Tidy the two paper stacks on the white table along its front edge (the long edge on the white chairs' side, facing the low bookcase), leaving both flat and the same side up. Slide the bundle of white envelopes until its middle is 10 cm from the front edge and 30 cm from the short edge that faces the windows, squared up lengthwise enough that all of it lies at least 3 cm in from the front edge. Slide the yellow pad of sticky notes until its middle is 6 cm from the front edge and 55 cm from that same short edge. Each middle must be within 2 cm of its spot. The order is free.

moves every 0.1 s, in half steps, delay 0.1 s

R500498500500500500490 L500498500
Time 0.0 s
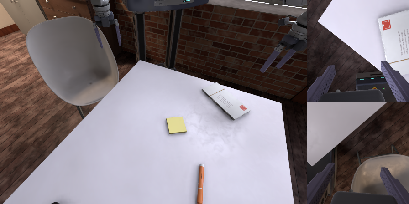C551 R449597418500600500405500469080e459534441 L631597370500600500405500469080e623534394

R505498495498500500500 L500498500498500500500
R512498486496498499500 L500498502496500499500
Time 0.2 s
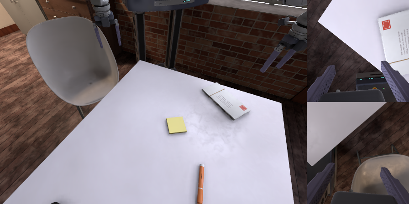C551 R450597417500600499405500469080e459534441 L631597370500600499405500469080e623534394

R529498468494496499500 L499498506492500499500
R546498448490496497500 L499498510488500496500
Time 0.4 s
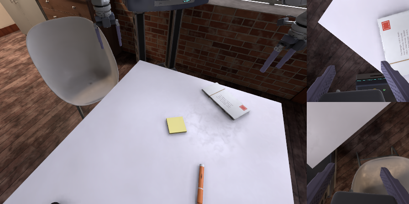C551 R453597413501600497405500467070e461534440 L630597371501600496405500469080e622534396

R563496432487494494500 L496496512486500496500
R574494422483492493500 L494494513485500494500
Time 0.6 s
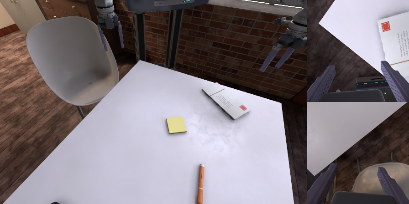C551 R458597407502600493406500466070e465534436 L630597372502600492405500469080e621534400

R583494419483492493500 L496494514483500493500
R589492420483494491500 L496492516481500493500
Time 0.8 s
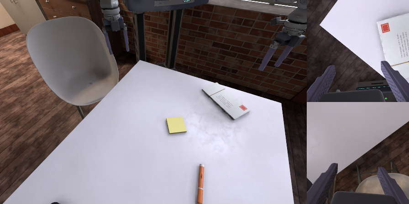C551 R469596397505599486407500463070e470534431 L630596373505599485405500469080e619534405

R592490425481494491500 L496490516481500495500
R593488429481492491500 L495488518481500495500
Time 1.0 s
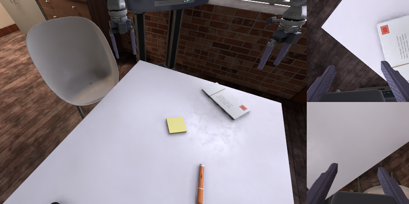C551 R479595389509598480408500460070e476534427 L629595375507597478405500469080e617534411

R595488433483492491500 L495488518481500493500
R598486436483492491500 L495486518483500493500
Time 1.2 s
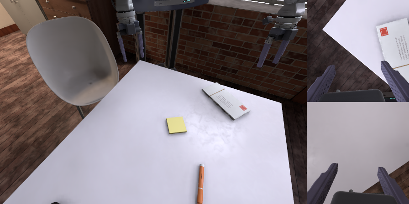C551 R486594383511596476409500459070e482534423 L629594376509596473405500469080e615534417

R602486440483492491500 L496484516483500493500
R603484444483492491500 L496482516481500495500
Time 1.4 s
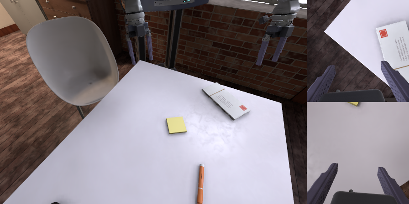C551 R497593376514594470410500456070e489534420 L628593378511594467405500469080e614534422

R605482449483492491500 L493482519481500495500
R606482453483492491500 L493480519483500493500
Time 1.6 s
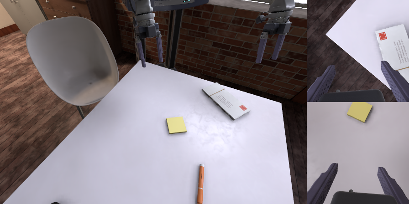C551 R508592370518592465412499453070e496534417 L628591380513591460405500469080e612534428

R607480457485492490500 L493480519483500493500
R609480459485492490500 L495478519483500493500
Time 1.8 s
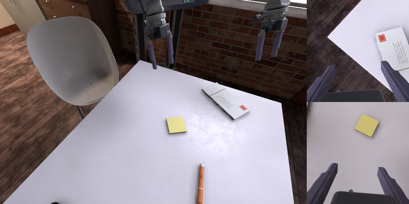C551 R522590364523589460413500450070e503534415 L627589382515587453405500469080e610534434

R610478466485494490500 L495476521481500493500
R610478470485494490500 L493474521481500495500
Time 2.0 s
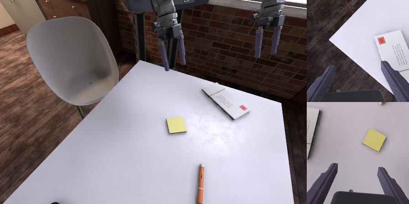C551 R534588361527586456414500448070e511534413 L626586384517583447405500469080e608534440

R613476474485492490500 L493474521481500495500
R613476476485492490500 L493472521483500493500
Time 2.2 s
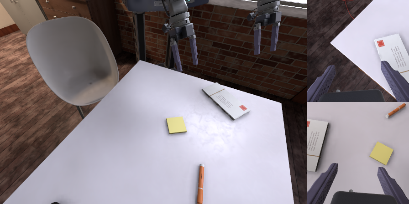C551 R546586358531582452416500446070e519534412 L625584387519579442405500469080e606534445

R612474482485492490500 L493472523483500493500
R613474486485492490500 L492470525482500495500
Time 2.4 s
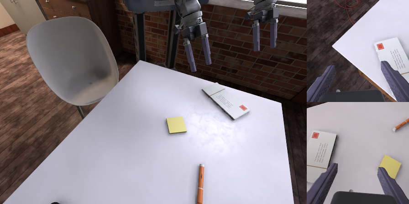C551 R555584356534579449417500444070e526534412 L625582388520576438405500469080e604534451

R614472493485494490500 L492470527481500495500
R616472495485494490500 L492468527481500493500
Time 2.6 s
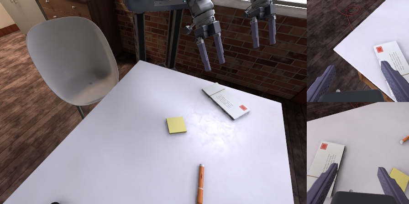C551 R567581355538575446418500442070e535534412 L624579391521571433405500469080e603534457

R613472498485492490500 L490466527483500493500
R611470502485492490500 L490466527483500493500
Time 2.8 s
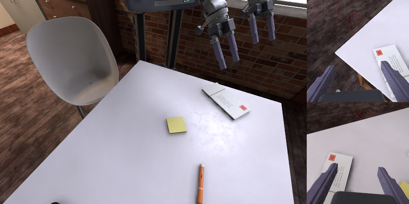C551 R580579355542571443420499440070e543534413 L623575394523566429405500469080e601534462

R602472507487492490500 L490468525482500495500
R581478510491494491500 L493474521486500496500
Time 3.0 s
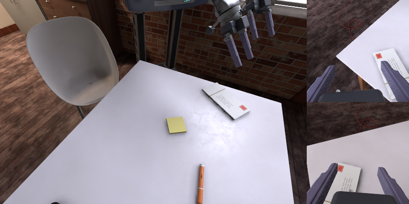C551 R591576355545567441421499438070e550534414 L622572397524561425405500469080e599534467

R559484509493496493500 L496480516490500497500
R538488506495498495500 L497486510494500497500
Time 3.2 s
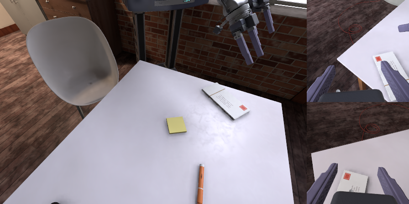C551 R599574356548564440422500437070e555534415 L622570399525557422405500469080e598534471

R518492503 L497492506496500499500
R506496501 L498496502498500500500
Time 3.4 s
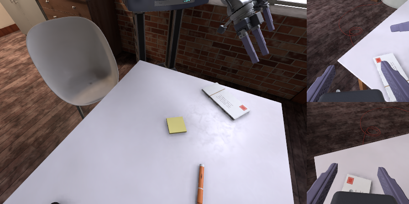C551 R600574356549563440422500437070e557534415 L621570399525557422405500469080e598534472

hold
hold
hold
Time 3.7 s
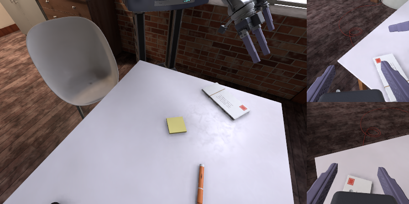C551 R600574356549563440423500437070e557534415 L621569399525556421405500469080e598534472

L500498502
hold
R498504500e498506500 L500504500e500506500
R498514500e498516500 L500514500e500516500
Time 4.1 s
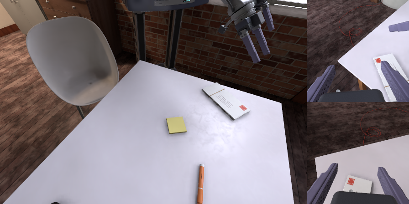C551 R600574356549563440423500437070e557534415 L621569399525556421405500469080e598534472

R500526500e498528500 L498526500e500528500
R500536500e500538500 L498536500e500538500
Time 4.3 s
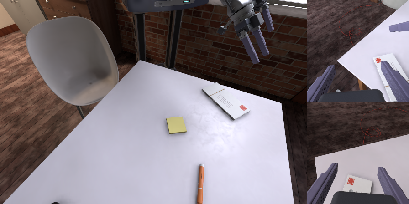C551 R600576356549563440423500437070e556537415 L621572399525556421405500469080e598537472

R500544500e500544498 L500546500e500544498
R500552500e503544496 L500554502e501544496
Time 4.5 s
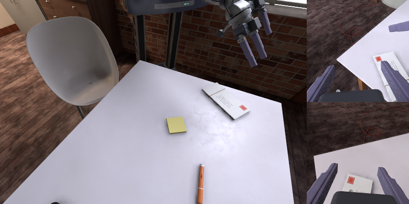C551 R600582356549563440423500437070e557542415 L621577399525557421405500469080e598542472

R500554502e503544496 L500554502e501544496
R500552502e501544496 L500552500e501544496
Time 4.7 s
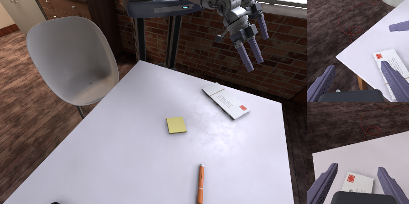C551 R600587356548564440423500437070e557547415 L621583399525557422405500469080e598547472

R500552502e500544498 L500552500e501544496
R500550500e500544498 L500550500e500544498
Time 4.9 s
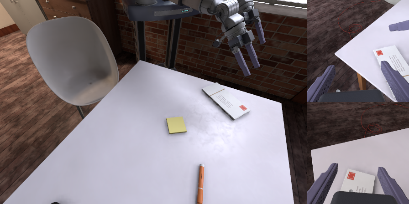C551 R600591356548564441423500437070e557552415 L621587399525558422405500469080e598552471

R500548500e500544498 L498548502e500544500
R498548500e498546500 L498548502e500546500
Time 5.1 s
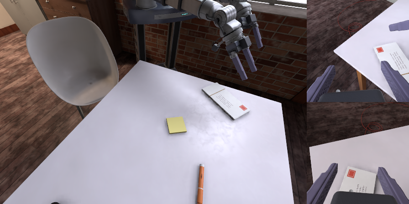C551 R600596356548564441423500437070e557557415 L621592399525558422405500469080e598557471

R498552502e500546498 L500550500e500546498
R500550500e500544498 L500550500e500544498
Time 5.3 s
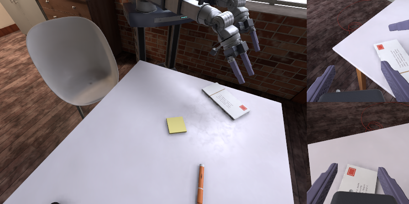C551 R600601356548564441423500437070e557562415 L621597399525558422405500469080e598562471

R500548500e500544498 L500548500e500544500
R500548500e500544498 L500550502e500544500
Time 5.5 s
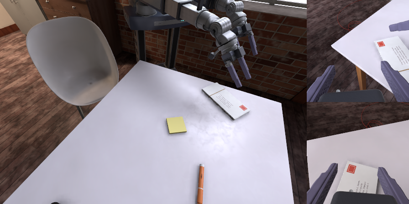C551 R600606356548565441423500437070e557567415 L621602399525558422405500469080e598567471

R500550502e500544498 L500550500e500544498
R500550500e500546498 L500550500e500546498
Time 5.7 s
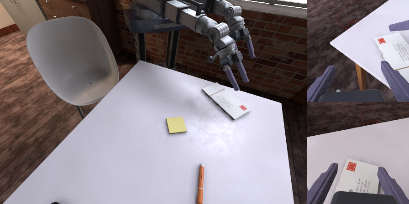C551 R600611356548564441423500437070e557572415 L621607399525558422405500469080e598572471

R500548500e500544498 L498548500e500544500
R498550500e498544498 L498550502e500544500
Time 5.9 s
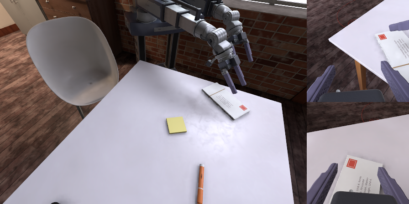C551 R600617356548564441423500437070e557577415 L621613399525558422405500469080e598577471

R498548502e498546500 L500548502e500546500
R500544502e498544502 L500544500e500544502
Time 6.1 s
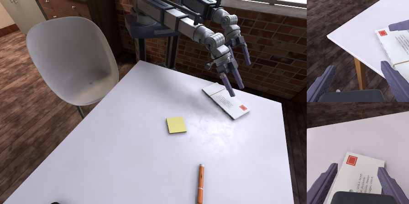C551 R600622356548564441423500437070e557582415 L621618399525558422405500469080e598582471

R500534500e495544503 L500534500e497544504
R500522500e498530502 L500522500e497530504
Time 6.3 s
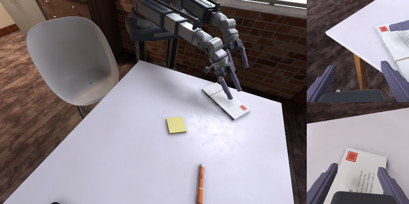C551 R600626356549563440423500437070e557587415 L621622399525557422405500469080e598587472

R500508500e498512500 L500508500e500512502
hold
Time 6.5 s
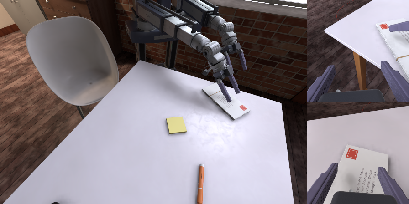C551 R600628356549563440423500437070e556588415 L621623399525556421405500469080e598588472

hold
R495504503504500503500
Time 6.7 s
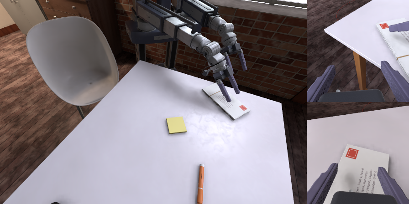C551 R600628356549563440423500437070e557588415 L621623399525556421405500469080e598588472

R491514507507500505500
R486524510513500510500
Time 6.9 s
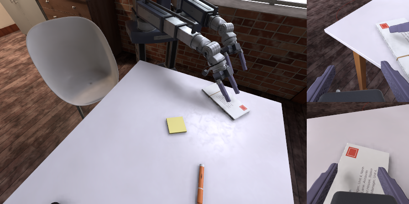C551 R599630357547567442423500437070e556588415 L621623399525556421405500469080e598588472

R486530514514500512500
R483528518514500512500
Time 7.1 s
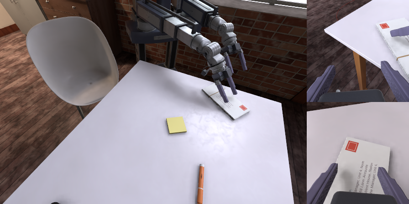C551 R598633359544572446423500437070e557588414 L621623399525556421405500469080e598588472

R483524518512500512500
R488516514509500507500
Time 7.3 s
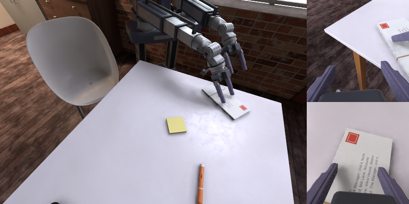C551 R596635360542575449422500437070e557588414 L621623399525556421405500469080e598588472

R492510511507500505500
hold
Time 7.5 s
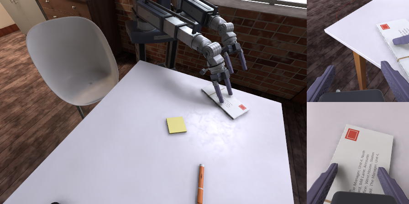C551 R596635361541576449422500437070e557588414 L621623399525556421405500469080e598588472

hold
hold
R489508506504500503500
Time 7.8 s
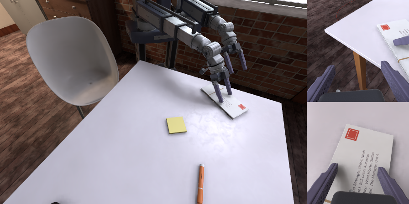C551 R596635361541576449422500437070e557588414 L621623399525556421405500469080e598588472

R478506511502504502500
R462506513502508502500
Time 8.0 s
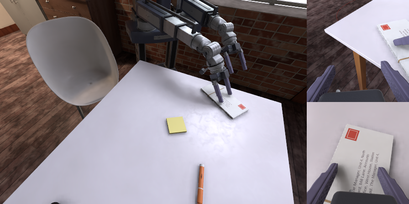C551 R594635362541576449422500437070e555588416 L621623399525556421405500469080e598588472

R447506514504512503500
R427506518504516503500
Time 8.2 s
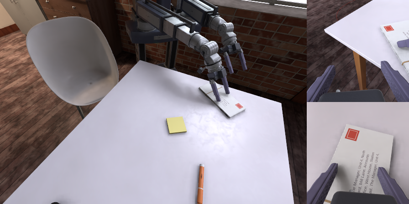C551 R589635364539575447419500441070e552588418 L621623399525556421405500469080e598588472

R410506523504518503500
R401506524504522503500
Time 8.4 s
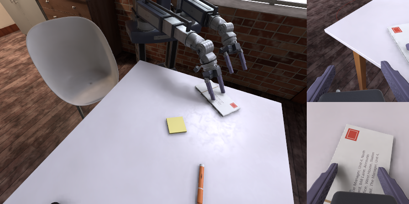C551 R583635366537575446417500444070e546588422 L621623399525556421405500469080e598588472

R400506522504522503500
R400506520504522503500
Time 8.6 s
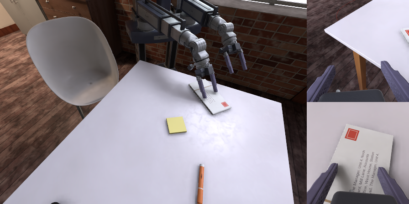C551 R573635368532575443413500451070e539588427 L621623399525556421405500469080e598588472

R398506517504524503500
R396506517504524503500
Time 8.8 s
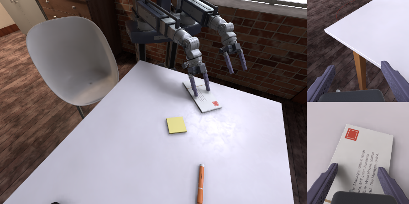C551 R563635370528575441410500457070e533588431 L621623399525556421405500469080e598588472

R399506513504522503500
R399506511504522503500
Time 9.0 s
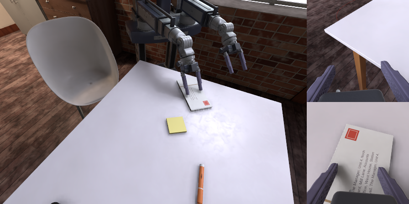C551 R550635373522575438406500466070e527588434 L621623399525556421405500469080e598588472

R395506511504524503500
R396506509504524501500
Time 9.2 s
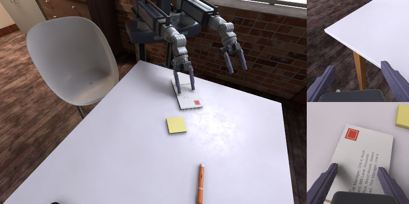C551 R540635374517575437403500474070e521588437 L621623399525556421405500469080e598588472

R394506507504524501500
R396506503504524501500
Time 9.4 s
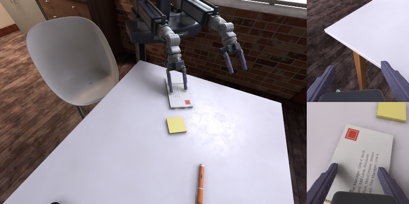C551 R531635375514575436402500480070e514588439 L621623399525556421405500469080e598588472

R397504501504524501500
R397504499504524501500
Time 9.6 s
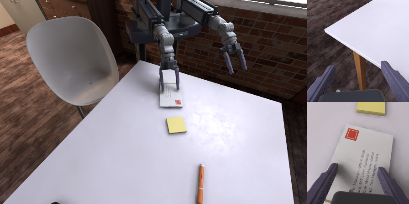C551 R521635375509575435401500487070e509588440 L621623399525556421405500469080e598588472

R395504499504524501500
R395504497504522501500
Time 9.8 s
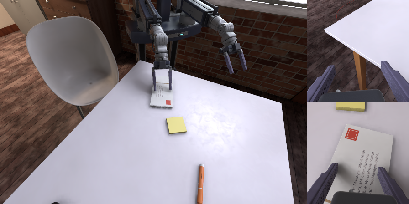C551 R508635375502575434400500497070e503588441 L621623399525556421405500469080e598588472

R396504495504522501500
R396504491502524500500
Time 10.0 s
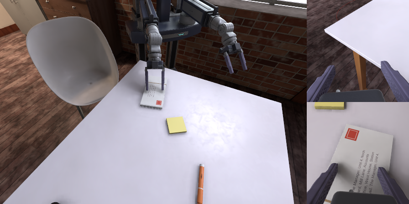C551 R500635375498575434400500503070e498588441 L621623399525556421405500469080e598588472

R396504491502524500500
R402504490502522500500
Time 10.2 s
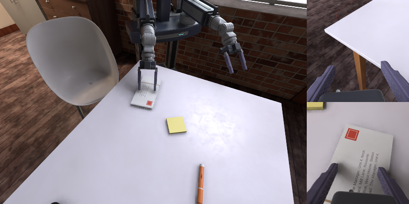C551 R490635375493575435401500511070e492588440 L621623399525556421405500469080e598588472

R413504489502520500500
R425504489502518500500
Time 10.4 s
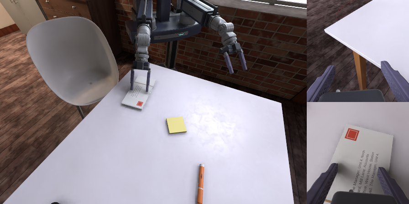C551 R478635374487575436402500519070e488588439 L621623399525556421405500469080e598588472

R441504489502514500500
R459504492
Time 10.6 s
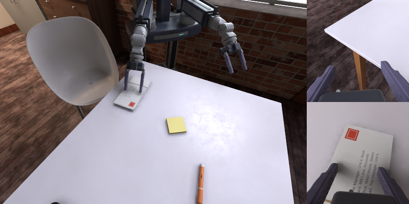C551 R472635373484575436403500524070e484588438 L621623399525556421405500469080e598588472

R473504494502506500500
hold
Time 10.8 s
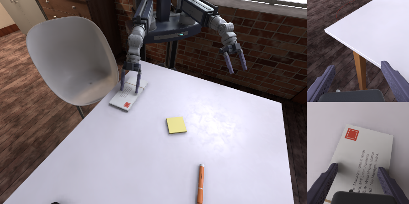C551 R470635373484575436403500525070e483588437 L621623399525556421405500469080e598588472

R492504497
hold
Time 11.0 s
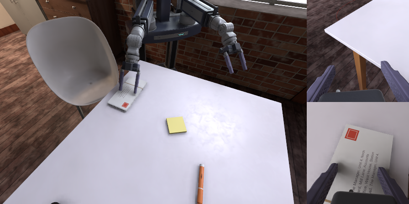C551 R469635373483575437403500526070e483588437 L621623399525556421405500469080e598588472

hold
R493498491498502500500
R490490482494502501500
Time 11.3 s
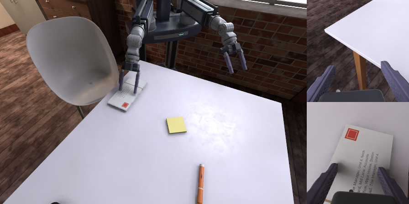C551 R469635372483575436404500527070e483588437 L621623399525556421405500469080e598588472

R493474467483500506500
R498458455477498507460
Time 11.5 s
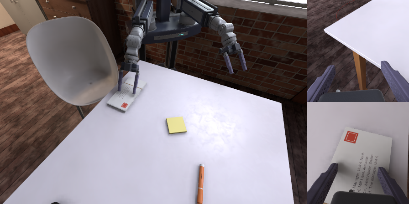C551 R468632368481570431404500526070e483588436 L621623399525556421405500469080e598588472

R514452433473494506460
R533450416473488506460
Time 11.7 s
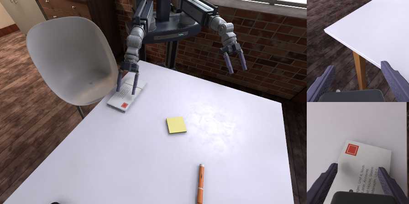C551 R470627360482562424403500524065e483588434 L621623399525556421405500469080e598588472

R556464409481484505500
R573478414490480503468
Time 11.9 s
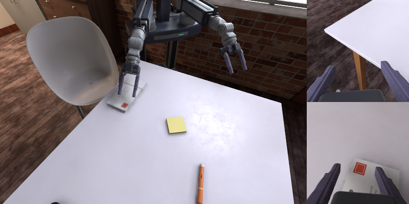C551 R474625353484558420402500519051e486588428 L621623399525556421405500469080e598588472

R583490419496478499500
R586494426498478500500
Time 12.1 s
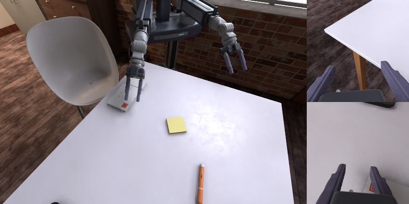C551 R485624342492557418400500510029e490588420 L621623399525556421405500469080e598588472

R592496427498478500500
R593498431500480500500
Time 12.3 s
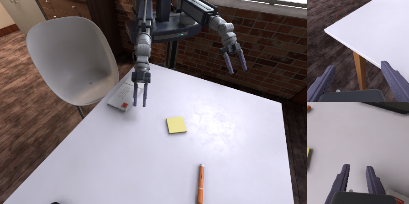C551 R492623336497556417400500504028e494588413 L621623399525556421405500469080e598588472

R596502435502480500500
R599506444504478501500
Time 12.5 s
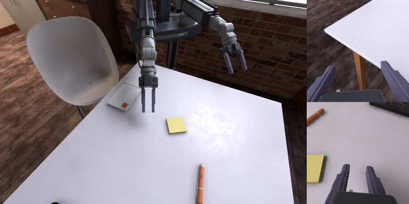C551 R505624327504557418400500495028e499588405 L621623399525556421405500469080e598588472

R602514450508478499500
R601520458512478500500
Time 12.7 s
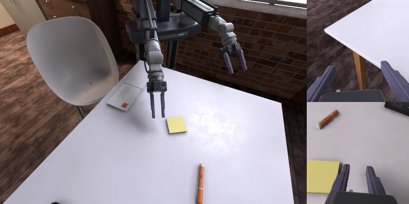C551 R516626322510560421401500487028e505588398 L621623399525556421405500469080e598588472

R588518466510482501500
R571510474508486501500
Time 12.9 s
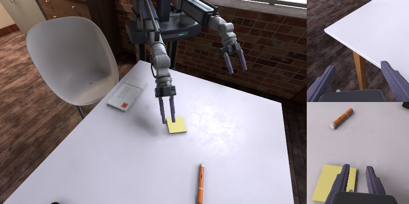C551 R525628318515563424402500481028e511588392 L621623399525556421405500469080e598588472

R547504483504490501500
R530500490502494500500
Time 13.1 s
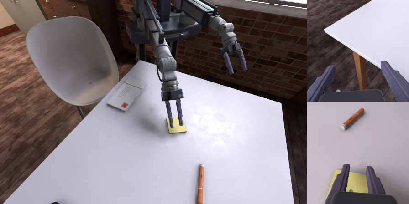C551 R529628317517564425403500478028e514588389 L621623399525556421405500469080e598588472

R513498496
hold
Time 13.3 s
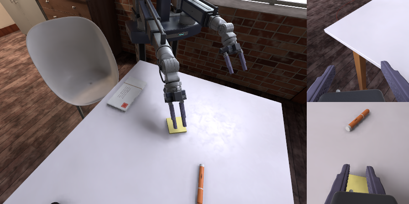C551 R530628316517564425403500477028e515588388 L621623399525556421405500469080e598588472

hold
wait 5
R497504506504498501500
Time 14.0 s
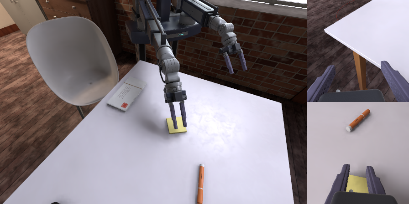C551 R530628316517564425403500477028e515588388 L621623399525556421405500469080e598588472

R496512514508498501500
R495520521514500504500
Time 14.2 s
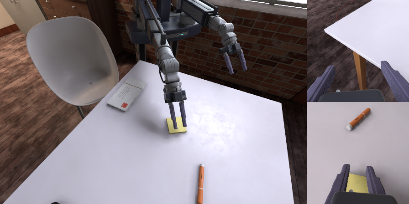C551 R530630318517567428403500476028e515588388 L621623399525556421405500469080e598588472

R494526527518500505500
R494526527518500505500
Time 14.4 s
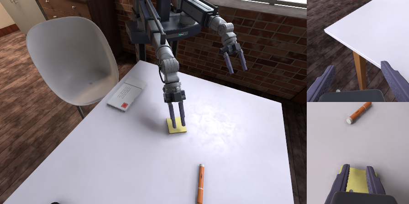C551 R529633320516571431403500476028e515588388 L621623399525556421405500469080e598588472

R495522523516500504500
R495514518512500502500
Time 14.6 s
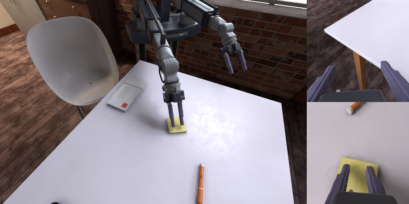C551 R529635323515575436403500476028e515588388 L621623399525556421405500469080e598588472

R496508512508500501500
hold
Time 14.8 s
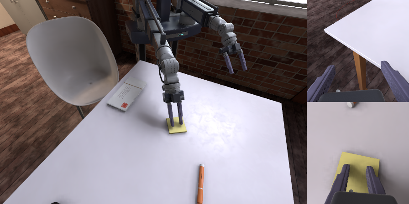C551 R528636324515577438403500477028e515588388 L621623399525556421405500469080e598588472

hold
hold
R492500503500502500500
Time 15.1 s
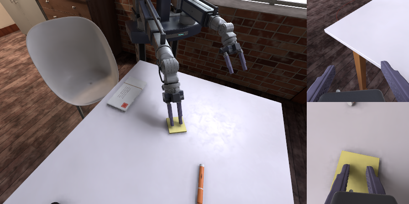C551 R528636324515577438403500477028e515588388 L621623399525556421405500469080e598588472

R479500503500504500500
R462500500500506500500
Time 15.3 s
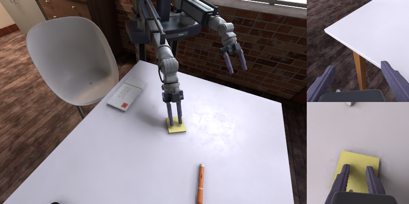C551 R525636325514577437402500478028e513588388 L621623399525556421405500469080e598588472

R446500498500510500500
R426500497500514500500
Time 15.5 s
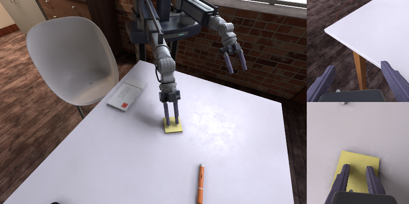C551 R519636324512577437402500482028e510588389 L621623399525556421405500469080e598588472

R408500497500516500500
R400500495500516500500
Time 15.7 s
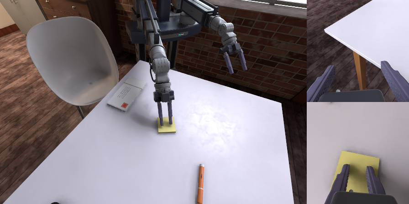C551 R509636324508577436401501488028e504588389 L621623399525556421405500469080e598588472

R397500497500518502500
R397500497500518502500
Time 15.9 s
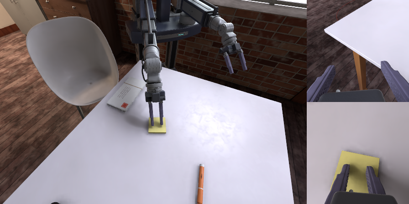C551 R502636324505577436400500492028e497588389 L621623399525556421405500469080e598588472

R397500497500518500500
R400500495500518500500
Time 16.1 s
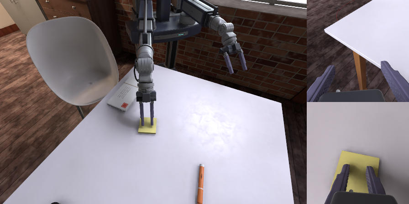C551 R488636324500577436400501500028e491588389 L621623399525556421405500469080e598588472

R400500495500518500500
R400500495500518502500
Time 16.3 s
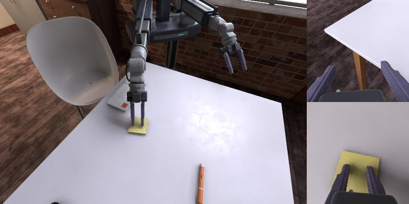C551 R478636323496577436400501506028e484588388 L621623399525556421405500469080e598588472

R397500497502518502500
R399500497500518500500
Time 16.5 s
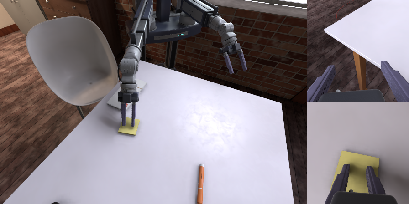C551 R470636323493577436401500511028e477588388 L621623399525556421405500469080e598588472

R399500497500520500500
R400500495500518500500
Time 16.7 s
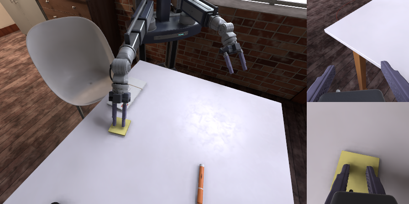C551 R457636323488577437402501519028e471588387 L621623399525556421405500469080e598588472

R400500495502518500500
R406500496502518502500
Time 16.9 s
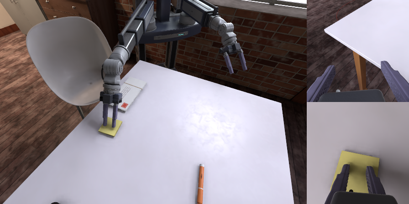C551 R447636323484577438403501525028e464588386 L621623399525556421405500469080e598588472

R413500497500516502500
R428500497500512500500
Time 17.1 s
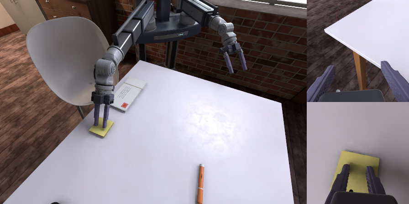C551 R441636323482577439404500529028e459588385 L621623399525556421405500469080e598588472

R442500497500510500500
R460500498502508500500
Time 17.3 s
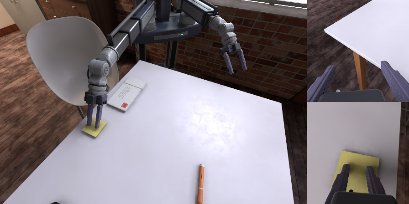C551 R434636322479577439406501533028e454588385 L621623399525556421405500469080e598588472

R474500498
hold
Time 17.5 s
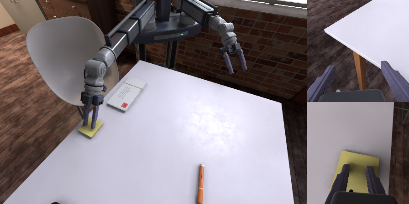C551 R432636322479577440406500534028e453588384 L621623399525556421405500469080e598588472

R494500499
hold
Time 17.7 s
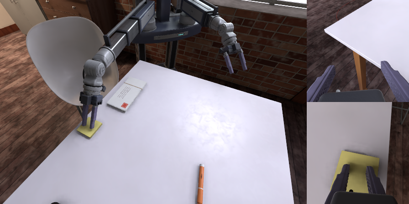C551 R432636322479577440406500534028e452588384 L621623399525556421405500469080e598588472

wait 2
R495494491496502501500
R492486487491502505500
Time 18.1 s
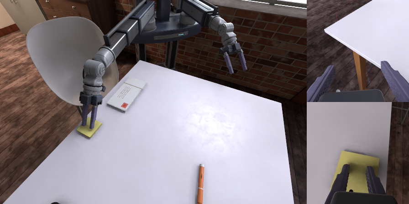C551 R431636321478576439406500535028e452588384 L621623399525556421405500469080e598588472

R494470487483500508500
R500458500476500509540
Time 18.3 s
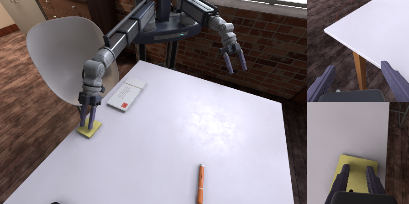C551 R430632320475571433406500535028e453588385 L621623399525556421405500469080e598588472

R509460534479500507540 L500498502
R518468567483500506540
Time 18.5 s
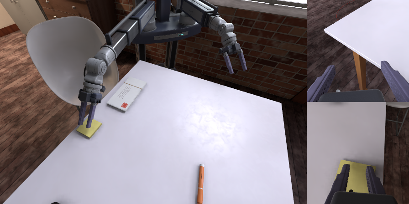C551 R432629325474565429406500535028e454588391 L621623399525556421405500469080e598588472

R522474584487500504540
R524480584491500505540
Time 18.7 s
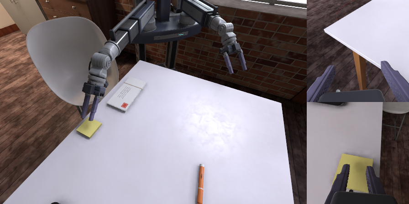C551 R433627332473562426406500535028e457588402 L621623399525556421405500469080e598588472

R519488563495500503540
R512492540498500502540
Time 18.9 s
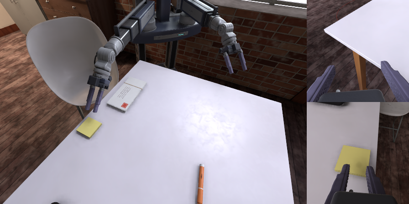C551 R436626340472560425406500535030e460588410 L621623399525556421405500469080e598588472

R506496517498500500540
R501498506500500500540
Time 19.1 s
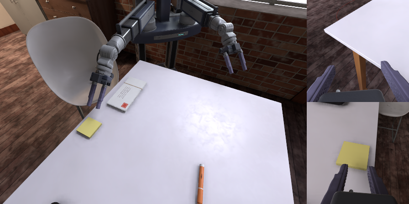C551 R436626342472560425406500535043e461588413 L621623399525556421405500469080e598588472

R500498500500500500537
hold
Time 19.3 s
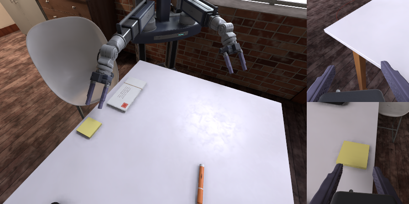C551 R436626342472560425406500535061e461588413 L621623399525556421405500469080e598588472

hold
hold
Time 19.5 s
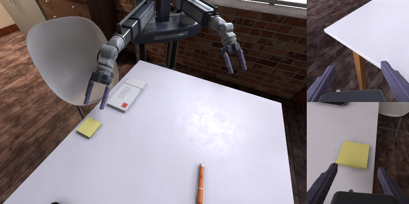C551 R436626342472560425406500535079e461588413 L621623399525556421405500469080e598588472

hold
L502498500
hold
R500494500 L502494500
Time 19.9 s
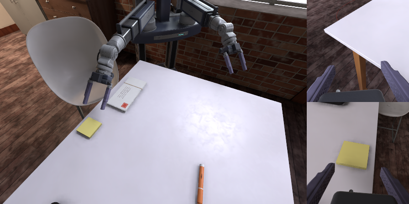C551 R436625341472560425406500535080e461588413 L621623399525556421405500469080e598588472

R500484500e500484500 L500484500e500484500
R500468500e500470500 L500468500e500470500
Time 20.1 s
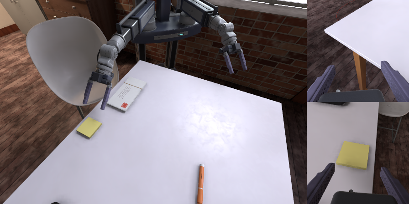C551 R436624341472560425406500535080e461587413 L621622399525556421405500469080e598587472

R502452500e502460502 L500452502e498460502
R502440500e501454506 L500442502e497454506
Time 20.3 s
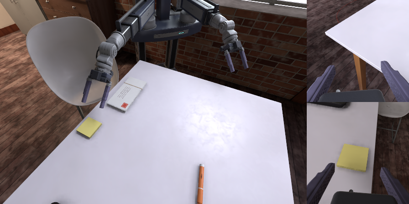C551 R436620341472559425406500535080e461582413 L621618399525556421405500469080e598582472

R502440502e501454506 L500440500e497454504
R500444502e499454504 L502446500e500454502
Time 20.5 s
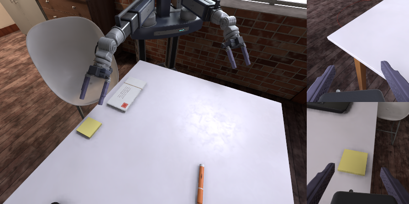C551 R436614341472558424406500535080e461577413 L621612399526555420405500469080e597577473

R500446500e500454502 L502448500e500454502
R500448500e500456500 L500448500e500456500
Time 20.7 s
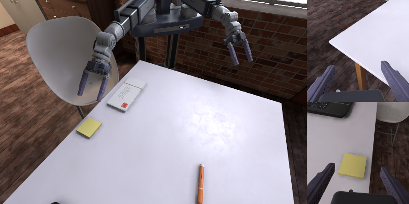C551 R436608341472558424406500535080e461572413 L621606399526555420405500469080e598572472

R500450500e500456500 L500450500e500456500
R500456500e499456496 L500456500e500456498
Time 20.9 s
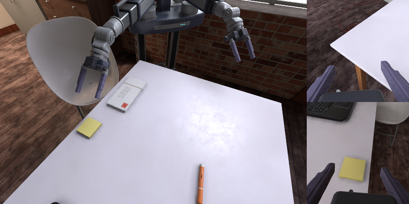C551 R436604341472558424406500535080e461567413 L621602399526555420405500469080e597567472

R502470500e499466496 L502470502e501466496
hold
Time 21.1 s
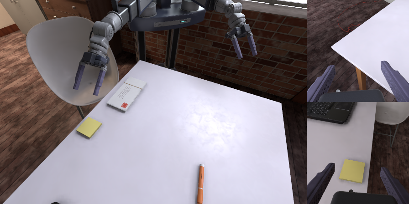C551 R436600341472560425406500535080e461563413 L621598399525556421405500469080e598563472

hold
R500500500
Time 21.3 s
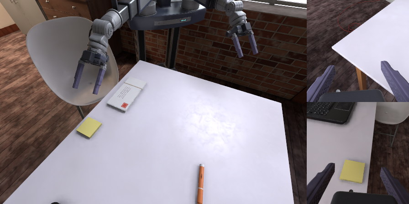C551 R436601341472560425406500535080e461563413 L621598399525556421405500469080e598563472

hold
L500498500
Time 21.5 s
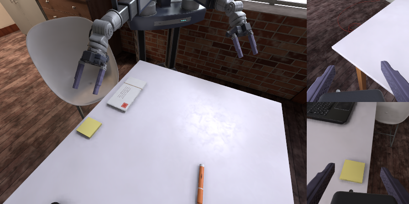C551 R436601341472560425406500535080e461563413 L621598399525556421405500469080e598563472

hold
hold
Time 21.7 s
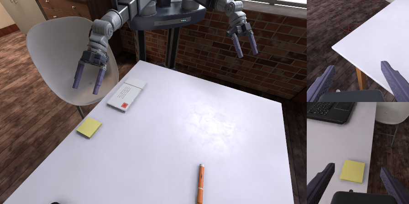C551 R436601341472560425406500535080e461563413 L621598399525556421405500469080e598563472

hold
hold
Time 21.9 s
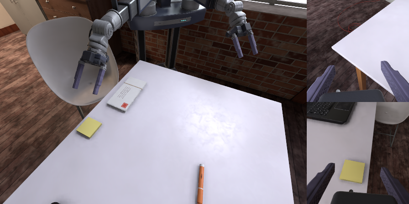C551 R436601341472560425406500535080e461563413 L621598399525556421405500469080e598563472

hold
hold
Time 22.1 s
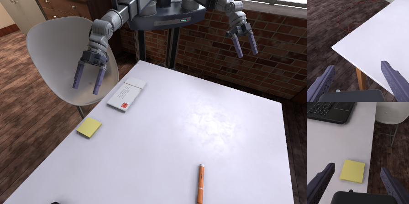C551 R436601341472560425406500535080e461563413 L621598399525556421405500469080e598563472

done
